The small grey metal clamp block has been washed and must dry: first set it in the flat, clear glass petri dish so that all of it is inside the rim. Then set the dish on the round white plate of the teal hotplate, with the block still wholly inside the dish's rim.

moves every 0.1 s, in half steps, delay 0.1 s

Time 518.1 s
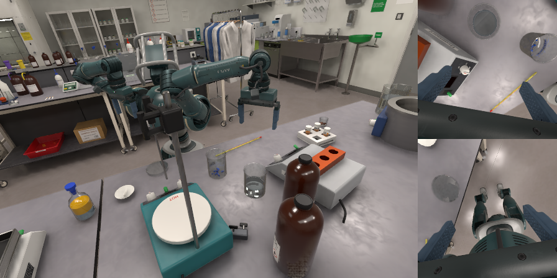C531 R399586462500600499416500554110e341546508 L535587414500600500416500554110e463547429

hold
E510496
E536485
E569472
E596461
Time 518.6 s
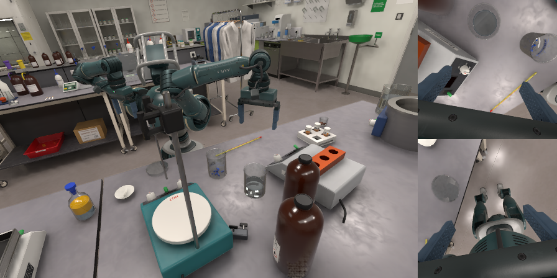C531 R399586462500600499416500554110e341546508 L535587414500600500416500554110e463547429

E605458
E591463
E560476
hold
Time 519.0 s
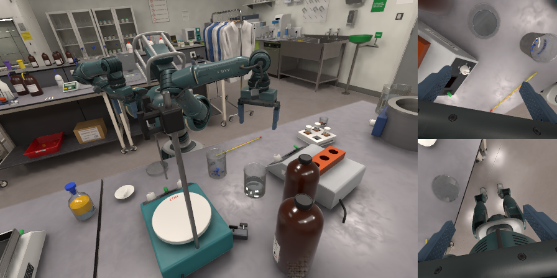C531 R399586462500600499416500554110e341546508 L535587414500600500416500554110e463547429

hold
hold
hold
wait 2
L509498508504496495500
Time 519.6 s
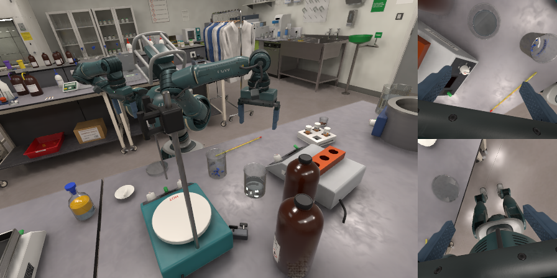C531 R399586462500600499416500554110e341546508 L535587414500600500416500554110e463547429

L522496518509490492500
L540490533518482487500
L555484547526474480500
L562476560531468474500
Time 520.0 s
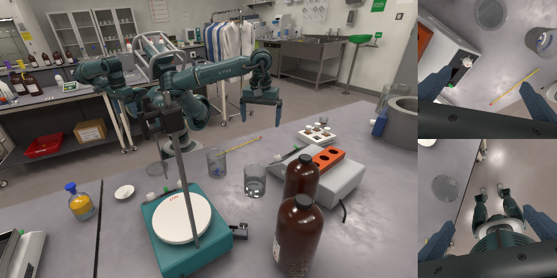C531 R399586462500600499416500554110e341546508 L539586417505600507412501548110e465549427

L560468569535466472500
L552460573537464473500e534530474
L545454572537462473500e534530476
L534448569538462472500e534532476
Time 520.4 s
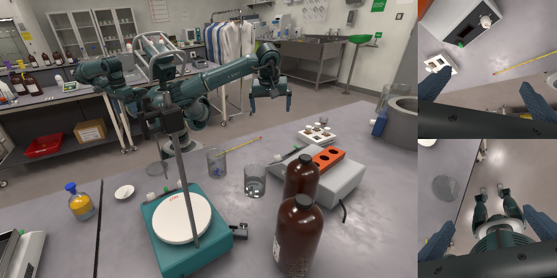C531 R399586462500600499416500554110e341546508 L551579431518592534404509527110e471555420

L526444567537462473500
L513438564539462475500
L502436561539460475500
L492432555539460475500
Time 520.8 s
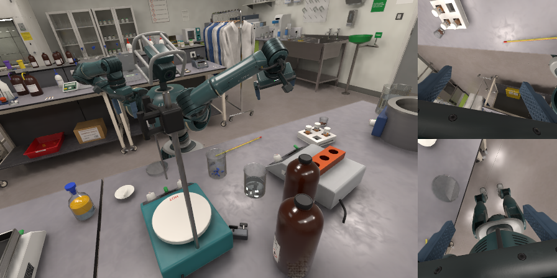C531 R399586462500600499416500554110e341546508 L557567445521575563403524504110e479562416

L484430549537460476500
L473428540536458478500
L465428534536458478500e536524493
L456430523536458478500e535522495
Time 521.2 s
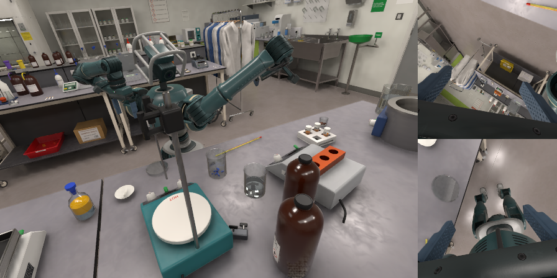C531 R399586462500600499416500554110e341546508 L553553455510552585411542484110e488569413

L449432515536458478500e535526495
L442434505536456478500e538528497
L438438497534456476500e534524499
L433444484533456478500
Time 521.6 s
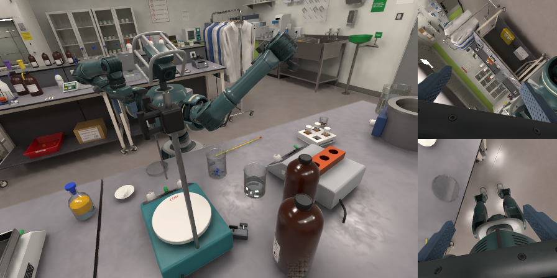C531 R399586462500600499416500554110e341546508 L543538459488529595426561472110e495574412

L429446476533454478500
L427454467532454477500
L427460459530454478500
L426466451530454478500
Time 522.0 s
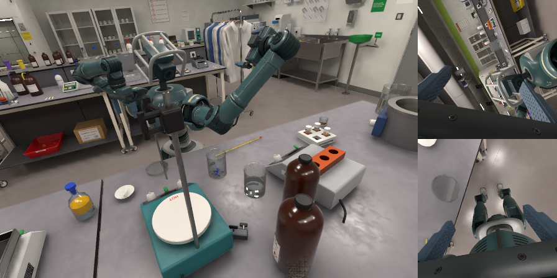C531 R399586462500600499416500554110e341546508 L528527454460511591448579468110e502578413

L427474444529454477500e557530515
L429482435530456475500e574536523
L434490429527454476500e569530530
L438498424527454476500e557516528
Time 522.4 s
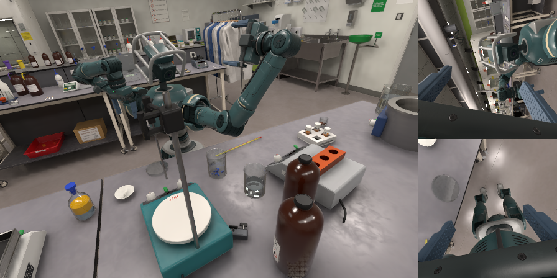C531 R398586462500600499416500554110e341546508 L513521442434502575473593474110e513584416

L440504421526454474500e541510525
L444514416527456473500e535506523
L451520414527456473500e528504520
L458526412527456473500e523504519
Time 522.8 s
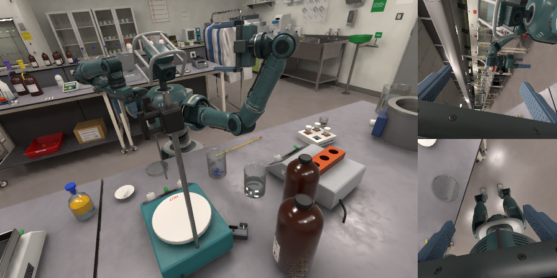C531 R399586462500600499416500554110e341546508 L500522425414505551498599488110e522587421

L462532413524456473500e519502515
L469540411525456472500e516500513
L477546414524456470460e514498511
L485552416525458469460e513496513
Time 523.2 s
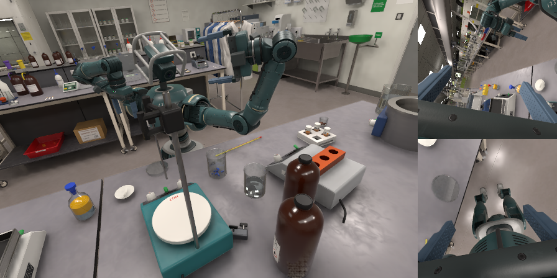C531 R399586462500600499416500554110e341546508 L492529406404516523519598510110e526587424

L493556420525458469460e511498512
L499560425527458470460e512498510
L505564427526460467460e510494510
L511568432528460466460e508492509
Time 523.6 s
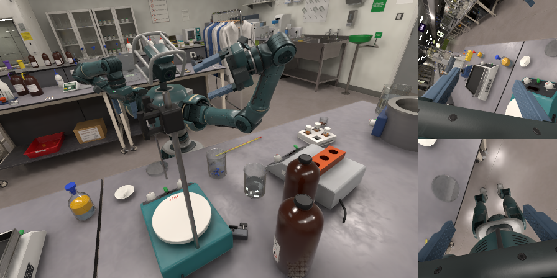C531 R399586462500600499416500554110e341546508 L490541389406535499533588535081e529586426

L516570439526460467460e511492509
L524572445528460469460e513496513
L531572453529460467466e513492516
L534570461529462467500e510488513
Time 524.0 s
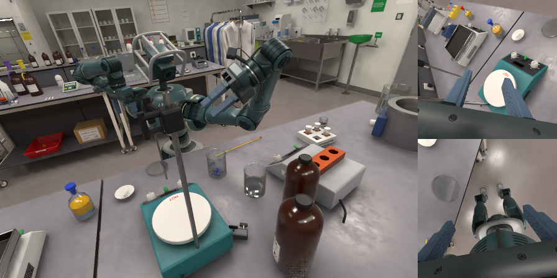C531 R399586462500600499416500554110e341546508 L494556376420558484538569562045e531585428

L535570466529462467500e510486513
L539570475529464467500e510482513
L539566483529466467500e509482515
L539562490529466470500e506482512
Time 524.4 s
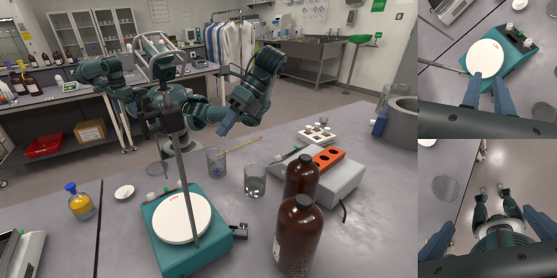C531 R399586462500600499416500554110e341546508 L501571369442579480531545584020e533582431

L535560492529468470500e501480511
L531558494528470471500e498482506
L527554496526472474500e497486503
L521556494523474478500e496492499
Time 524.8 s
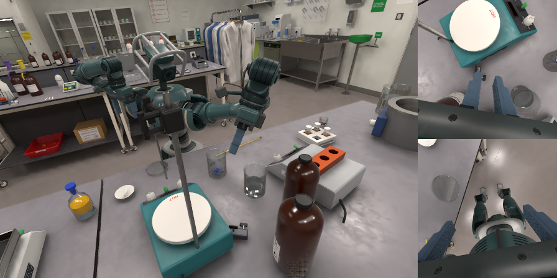C531 R399586462500600499416500554110e341546508 L509583367464592487518521596020e534579434

L512560489522478479500e489498488
L499572476518482484500e485510480
L492584462514486489500
L485592452508492493500
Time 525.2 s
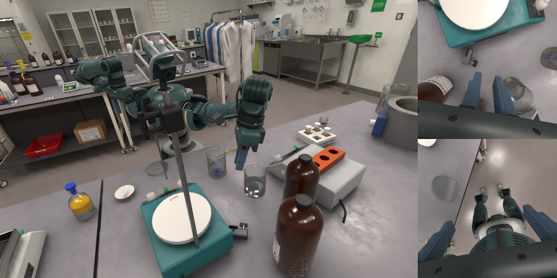C531 R399586462500600499416500554110e341546508 L511596365480598497503504600020e532578432

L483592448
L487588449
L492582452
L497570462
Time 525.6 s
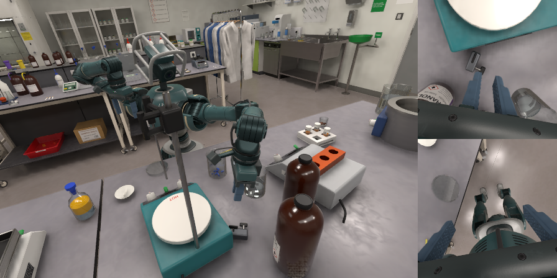C531 R399586462500600499416500554110e341546508 L509615355483599500499500600020e527581426

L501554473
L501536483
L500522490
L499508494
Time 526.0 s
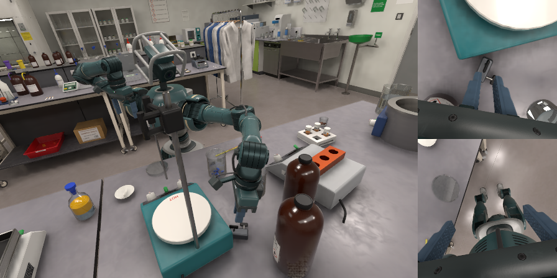C531 R399586462500600499416500554110e341546508 L509627349483599500500500600020e524584423

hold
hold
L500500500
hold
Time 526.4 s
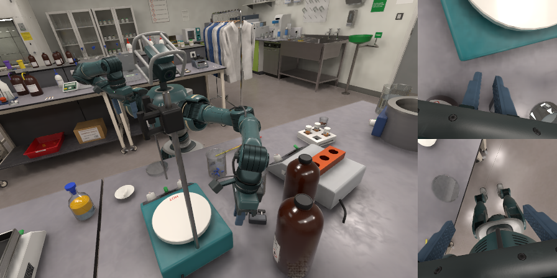C531 R399586462500600499416500554110e341546508 L508628348483598500500500600020e523584422

L500500500500502500520
L501500506498512499500
L497498513495528496500
L495498522491554495500
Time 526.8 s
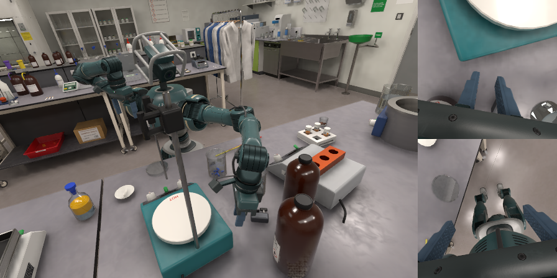C531 R399586462500600499416500554110e341546508 L508629348483599500503501600031e524584423

L495496529488576493500
L498496532488590490500
L499498530487596487500
L501500527489598488500
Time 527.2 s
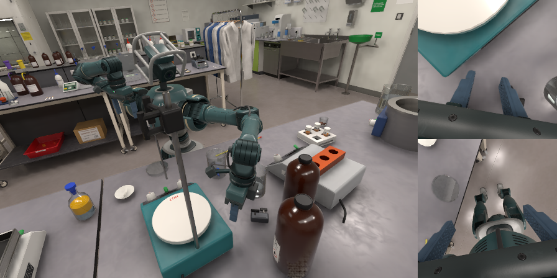C531 R399586462500600499416500554110e341546508 L508628354488599500550506586040e529586426

L503500525492598488500
L507500523494598488500
L509502520496598489500
L513504516499598489500
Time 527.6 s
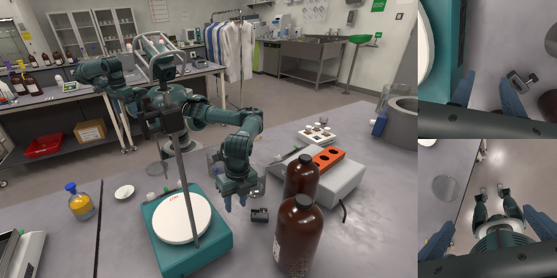C531 R399586462500600499416500554110e341546508 L508628359496600499595504532040e533589429

L514504511499598489500
L517506511500598487500
L519506508503598487500e507500508
L522506505504600488500
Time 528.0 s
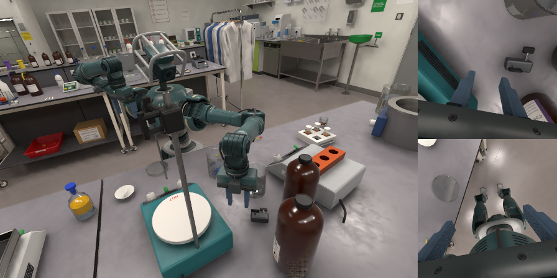C531 R399586462500600499416500554110e341546508 L511629362503600498593496462040e535592431

L526506500507600488500
L527510499508598486500
L529510495510594488500
L528508494509588489500
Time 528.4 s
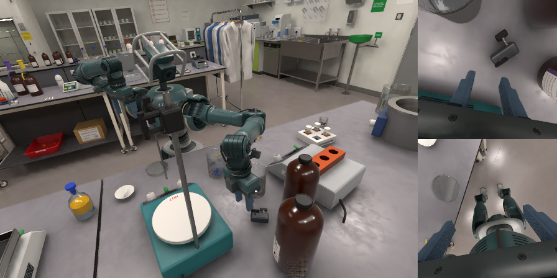C531 R399586462500600499416500554110e341546508 L516630362511599498545493411040e536592432

L526508493510576490500
L519506492509554492500
L512504494505534494500
L504502498501516498500
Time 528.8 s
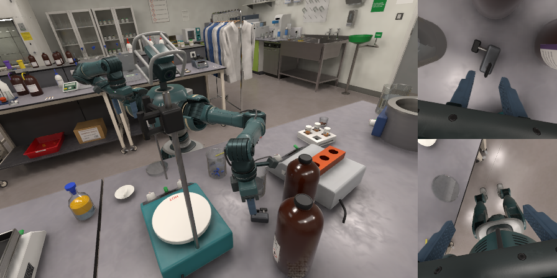C531 R399586462500600499416500554110e341546508 L522632361516599498492499400040e536593432

L502500501500506500500
hold
hold
L503512500500502500500
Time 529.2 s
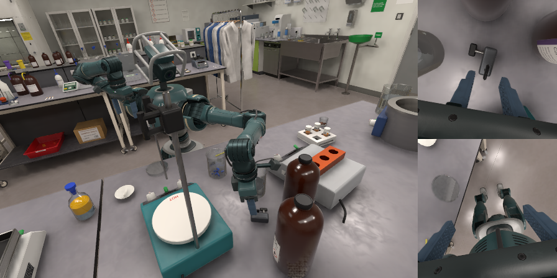C531 R399586462500600499416500554110e341546508 L522632361517598497485500401040e536593432

L507528501500504500500
L512548502500506500500
L513560503500506500500
L509552502500504500500
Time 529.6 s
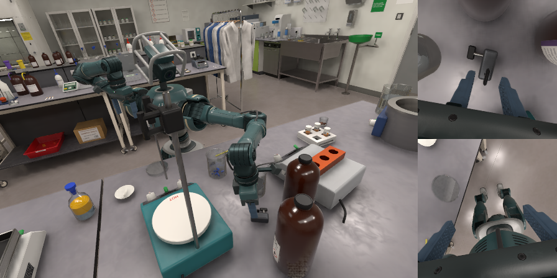C531 R399586462500600499416500554110e341546508 L523637361517598497482500402040e537595433

L504534501
L500516500
hold
hold
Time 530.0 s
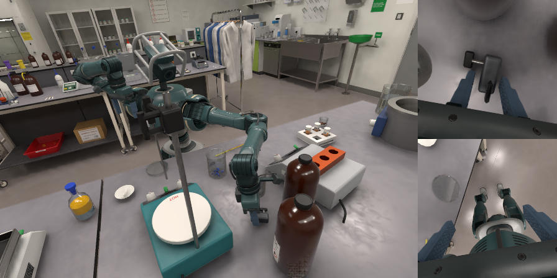C531 R399586462500600499416500554110e341546508 L525645361517598497480500402040e538597434

hold
L500500500500500500460
hold
hold
hold
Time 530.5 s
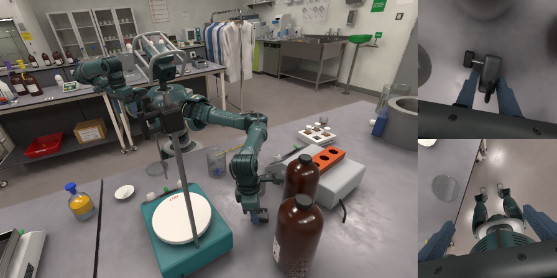C531 R399586462500600499416500554110e341546508 L525645361517598497480500402026e538597434

hold
hold
R496500502 L497492500
R488500508 L493480502
R476500517 L484458507
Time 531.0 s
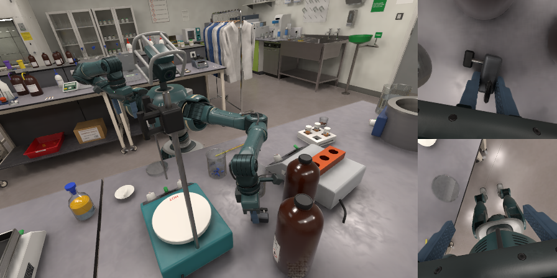C531 R398586462500600499416500554110e341546508 L525645361517598497480500402024e538597434

R461500525 L469436519
R451500532 L451424529
R443500536e455512546 L437428539
R439500538e456514552 L427438546500502500500
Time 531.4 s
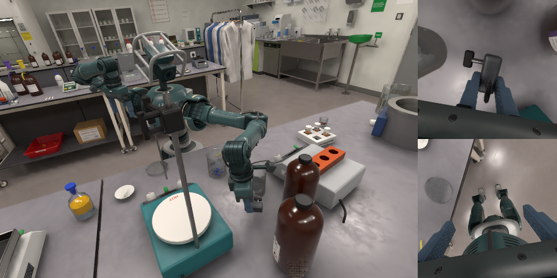C531 R391586467500600499416500554110e334548514 L518633365517598496480500402024e538596434

R437500539e456520554 L422448552502504501500
R440500539e460522550 L419458556502508501500
R447500534 L415466557502514501500
R457500527 L411474559500518500500
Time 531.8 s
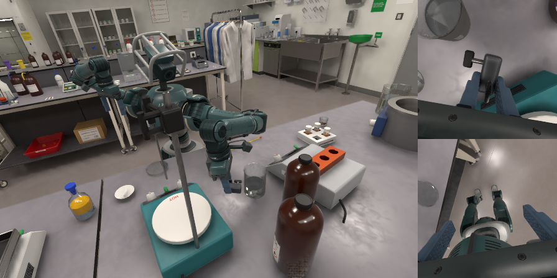C531 R378586475500600499416500554110e325552525 L503622375517598496477500403024e537593433

R471500520 L411482559501520498500
R483500512 L411488562503520500500e480466486
L410494564502518501500
L411500562502518501500
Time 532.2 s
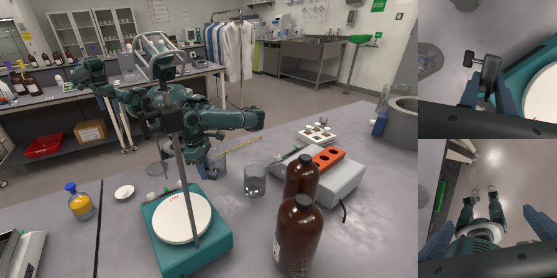C531 R371586480500600499416500554110e321555530 L484618388517598493464500407024e534588430

L410508564502518501500
L410512564502518501500
L412516565502520501500
L413522563502520501500e450460475
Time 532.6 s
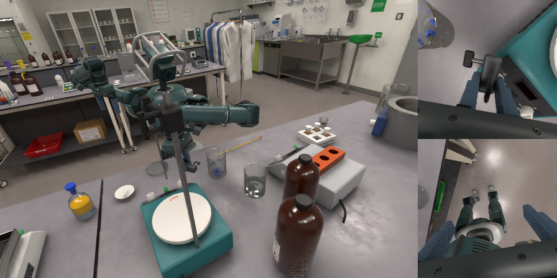C531 R371586480500600500416500554110e321555530 L466618401516598491452500412024e527581426

L413526563502518501500e443458475
L413530563502518501500e435460473
L414534565502518501500e425464473
L416538563500518503500e418468475
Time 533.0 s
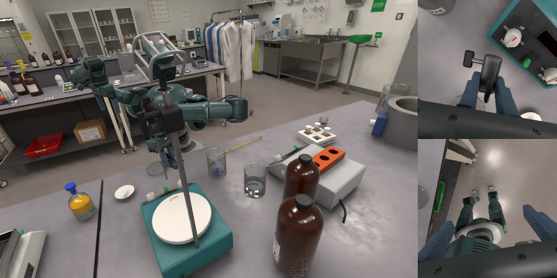C531 R371586480500600499416500554110e321555530 L448623414515598489441500419024e515573421

L417542561500520503500e409474476
L421542560502518501500e404480479
L424544557502516501500e401486482
L437538547502510501500e416492489
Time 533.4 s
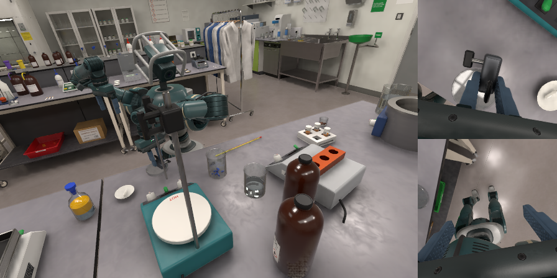C531 R371586480500600499416500554110e321555530 L432632427513598487431500428024e496567416

L455526533
L475514518
L489506507
hold
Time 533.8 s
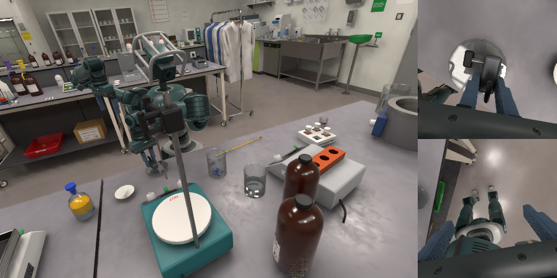C531 R371586480500600499416500554110e321555530 L422637434513598487427500431024e483566414

L500500500
hold
L502502501
L507508503
L509514502
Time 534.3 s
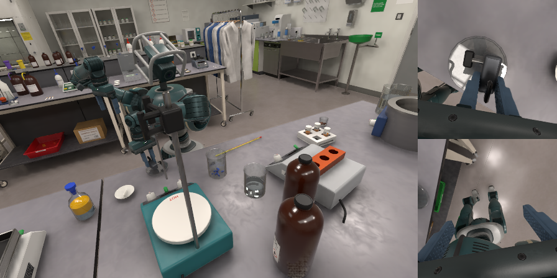C531 R371586480500600499416500554110e321555530 L422638435512598487427500431024e482566414

L506516502
L500514500
L500512500
L500508500
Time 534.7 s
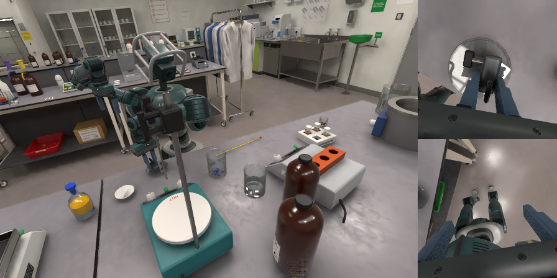C531 R371586480500600499416500554110e321555530 L423641435512598487427500431024e483567413

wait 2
R498500499
hold
L500506500500500500510
L500506500500500500509
R500500500
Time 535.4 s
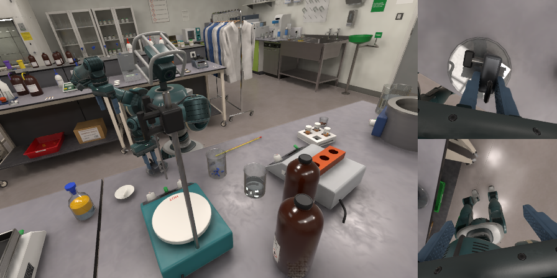C531 R371586480500600499416500554110e321555530 L423641435512598487427500431026e482567413

hold
L500492500498502499540
L501482498497502497540
L503472500492504494540
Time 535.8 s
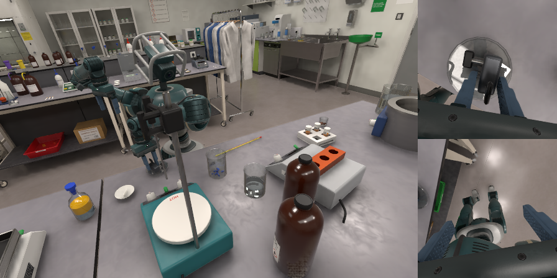C531 R371586480500600499416500554110e321555530 L423642435512598487427500432035e482567413

L504462501486508489540
L509464505481512485540
L515478510478514482540
L515500510478514482539
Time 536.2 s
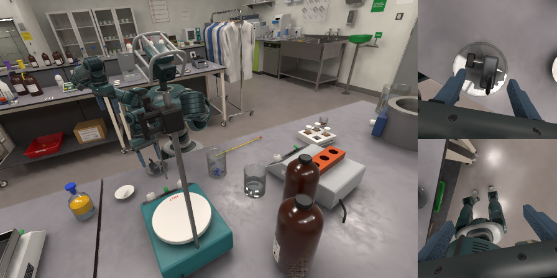C531 R371586480500600499416500554110e321555530 L424635435518596477423499436071e479562416

L511524506480514484500e445482514
L507532501483512486500e447492511
L504526498488508490500
L503516500494504495500
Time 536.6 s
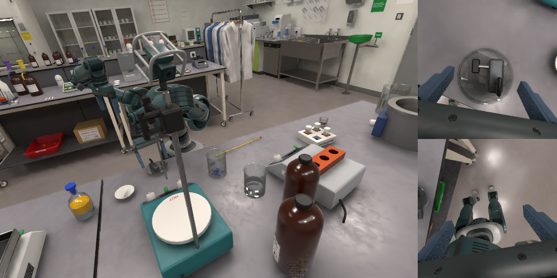C531 R371586480500600499416500554110e321555530 L426638437526588461417500444107e468558419

hold
hold
hold
L501510496
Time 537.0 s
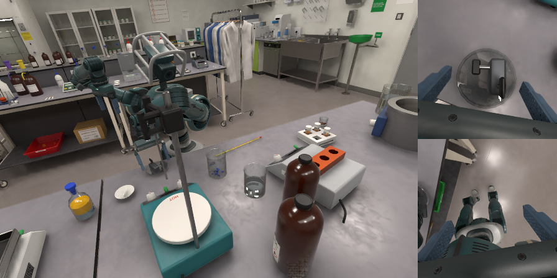C531 R371586480500600499416500554110e321555530 L427640436527587458416500445110e466559419

L503520493500500500493
L505526494
L503522497
L500514500
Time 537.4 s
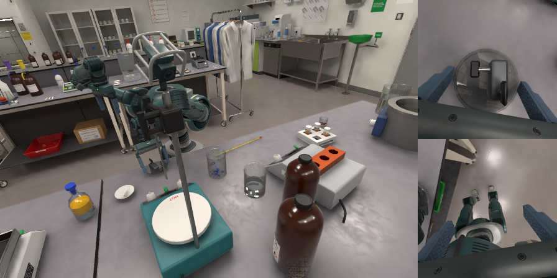C531 R371586480500600499416500554110e321555530 L427644435527587459416500445103e465561418

hold
L500500500
L500500500500500500460
L500500500500500500460
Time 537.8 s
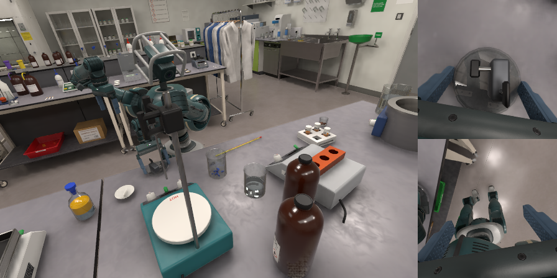C531 R371586480500600499416500554110e321555530 L427645435527587459416500445102e464562417

L500500500500500500460
L500500500500500500490
L500500500500500500490
L500500500500500500490
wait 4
L500490500
L501476498
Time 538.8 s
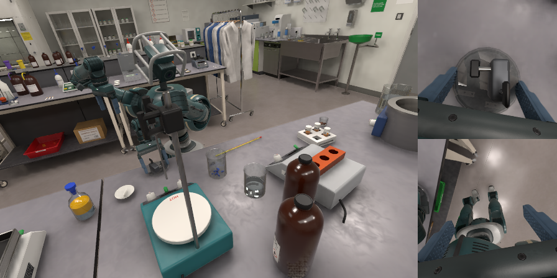C531 R371586480500600499416500554110e321555530 L427645435527587458416500445092e464562417

L505454491
L509436482
L516422464498502499500
L526418446498504499500e588480509
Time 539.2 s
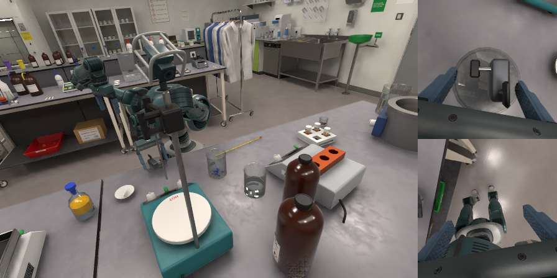C531 R371586480500600499416500554110e321555530 L428636433527587459416500445092e471558418

L535426428e598492509
L542436416500504500500e597508507
L544450407e592520504
L547460404497504500500e582526504
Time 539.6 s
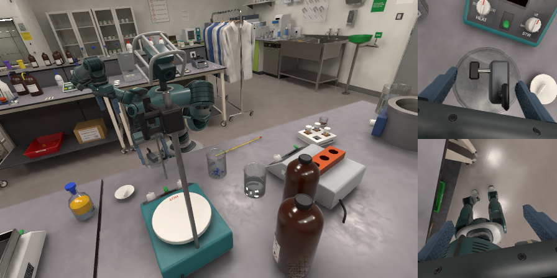C531 R371586480500600499416500554110e321555530 L435621420526587458415500448092e490557420

L546470401e572530504
L546474401498504499500e562532503
L548480400498504499500e553532504
L549484398498504499500e545530505
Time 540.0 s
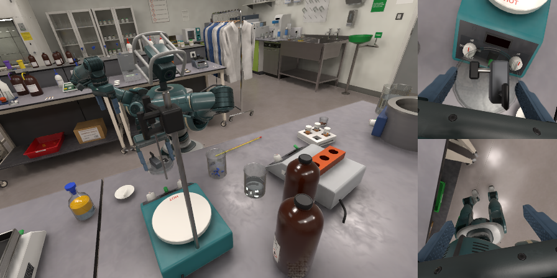C531 R371586480500600499416500554110e321555530 L445614399525587457414500450092e506563421

L547490397498504499500e536528503
L547494397497504500500e527526501
L546498398497504500500e520522501
L544500401
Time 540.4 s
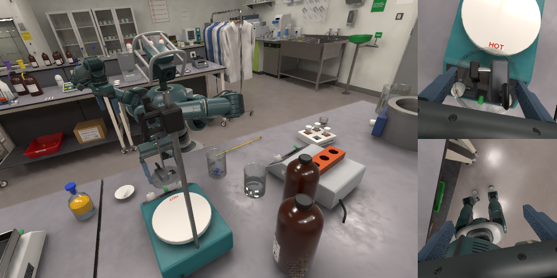C531 R371586480500600499416500554110e321555530 L455612378524587457412500452092e514570422

L539500413498504499500
L531500427
L520502449
L512500469
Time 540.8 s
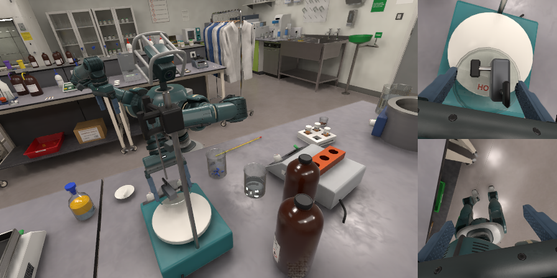C531 R371586480500600499416500554110e321555530 L464612360523587456411501454092e516573421

L504500485
L501500496
hold
L500498500
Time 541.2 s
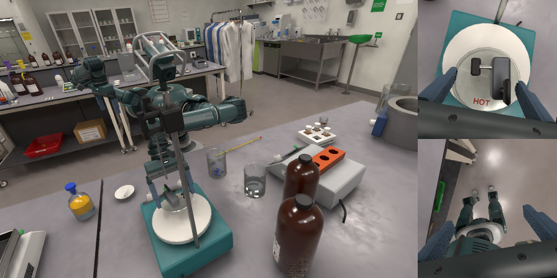C531 R371586480500600499416500554110e321555530 L466613356523587456411500454092e515574421

L501498498
L504502488
L509506479
L510512478
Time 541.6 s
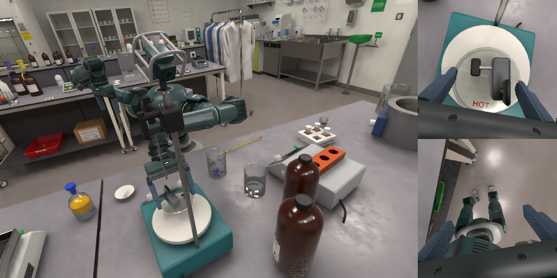C531 R371586480500600499416500554110e321555530 L466613354523587456411500454092e515574420

L511516480
L506516489
L503514497
L500512500
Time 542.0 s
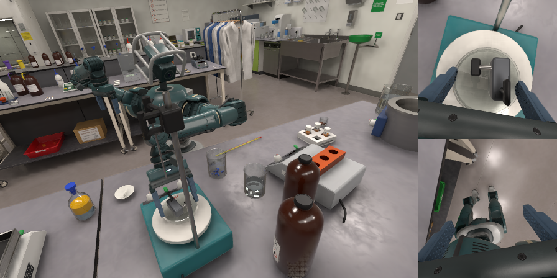C531 R371586480500600499416500554110e321555530 L468616351523587456411500454092e515575420

L500510500
L500506500
hold
hold
L500504500500500500515
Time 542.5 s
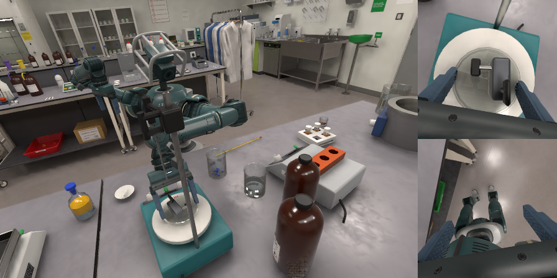C531 R371586480500600499416500554110e321555530 L468618351523587456411500454092e515576420

hold
hold
hold
L498492506500500500503
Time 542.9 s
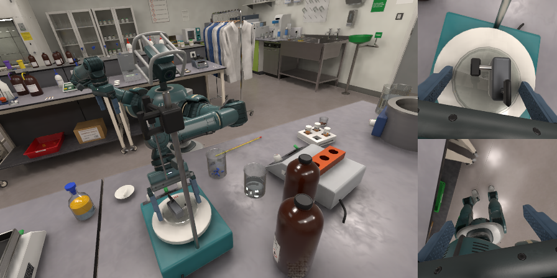C531 R371586480500600499416500554110e321555530 L468619351523587456411500454107e515576420

L494478513
L485462529
L474450548e495472509
L466446565
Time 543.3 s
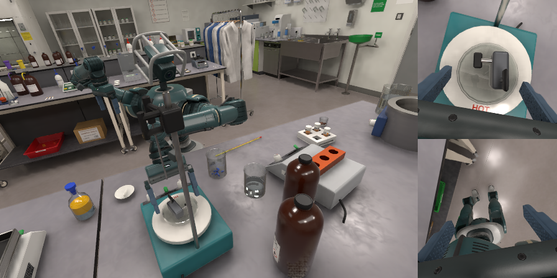C531 R371586480500600500416500554110e321555530 L466613355523587456411500454110e515575420

L462448572
L467460563
L476474545
L486488527
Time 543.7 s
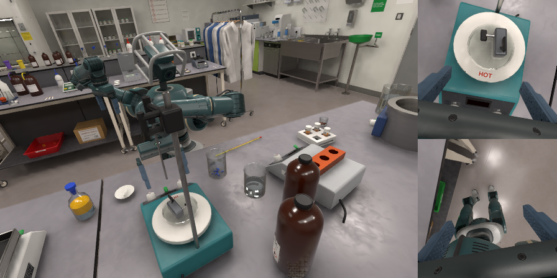C531 R371586480500600499416500554110e321555530 L459603368523587455411500454110e514569422

L496496512
hold
hold
hold
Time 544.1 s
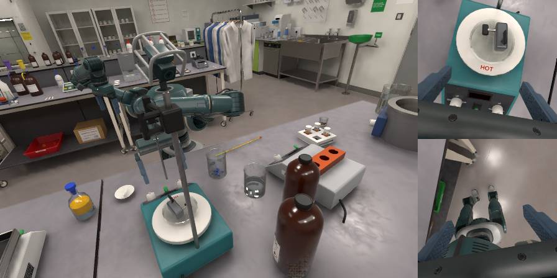C531 R371586480500600499416500554110e321555530 L458602371523587456411500454110e514568422

hold
L500500500
hold
hold
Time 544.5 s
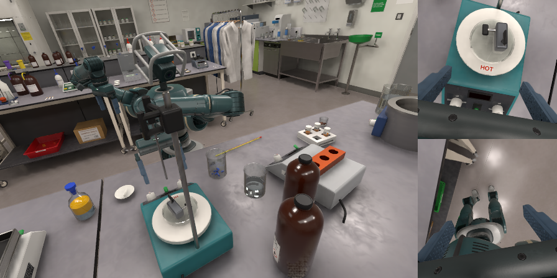C531 R371586480500600499416500554110e321555530 L458602371523587456411500454110e514568422

hold
hold
hold
hold
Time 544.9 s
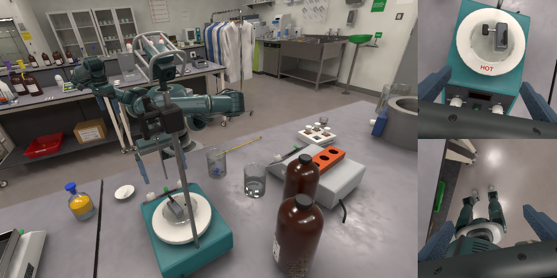C531 R371586480500600499416500554110e321555530 L458602371523587456411500454110e514568422

done
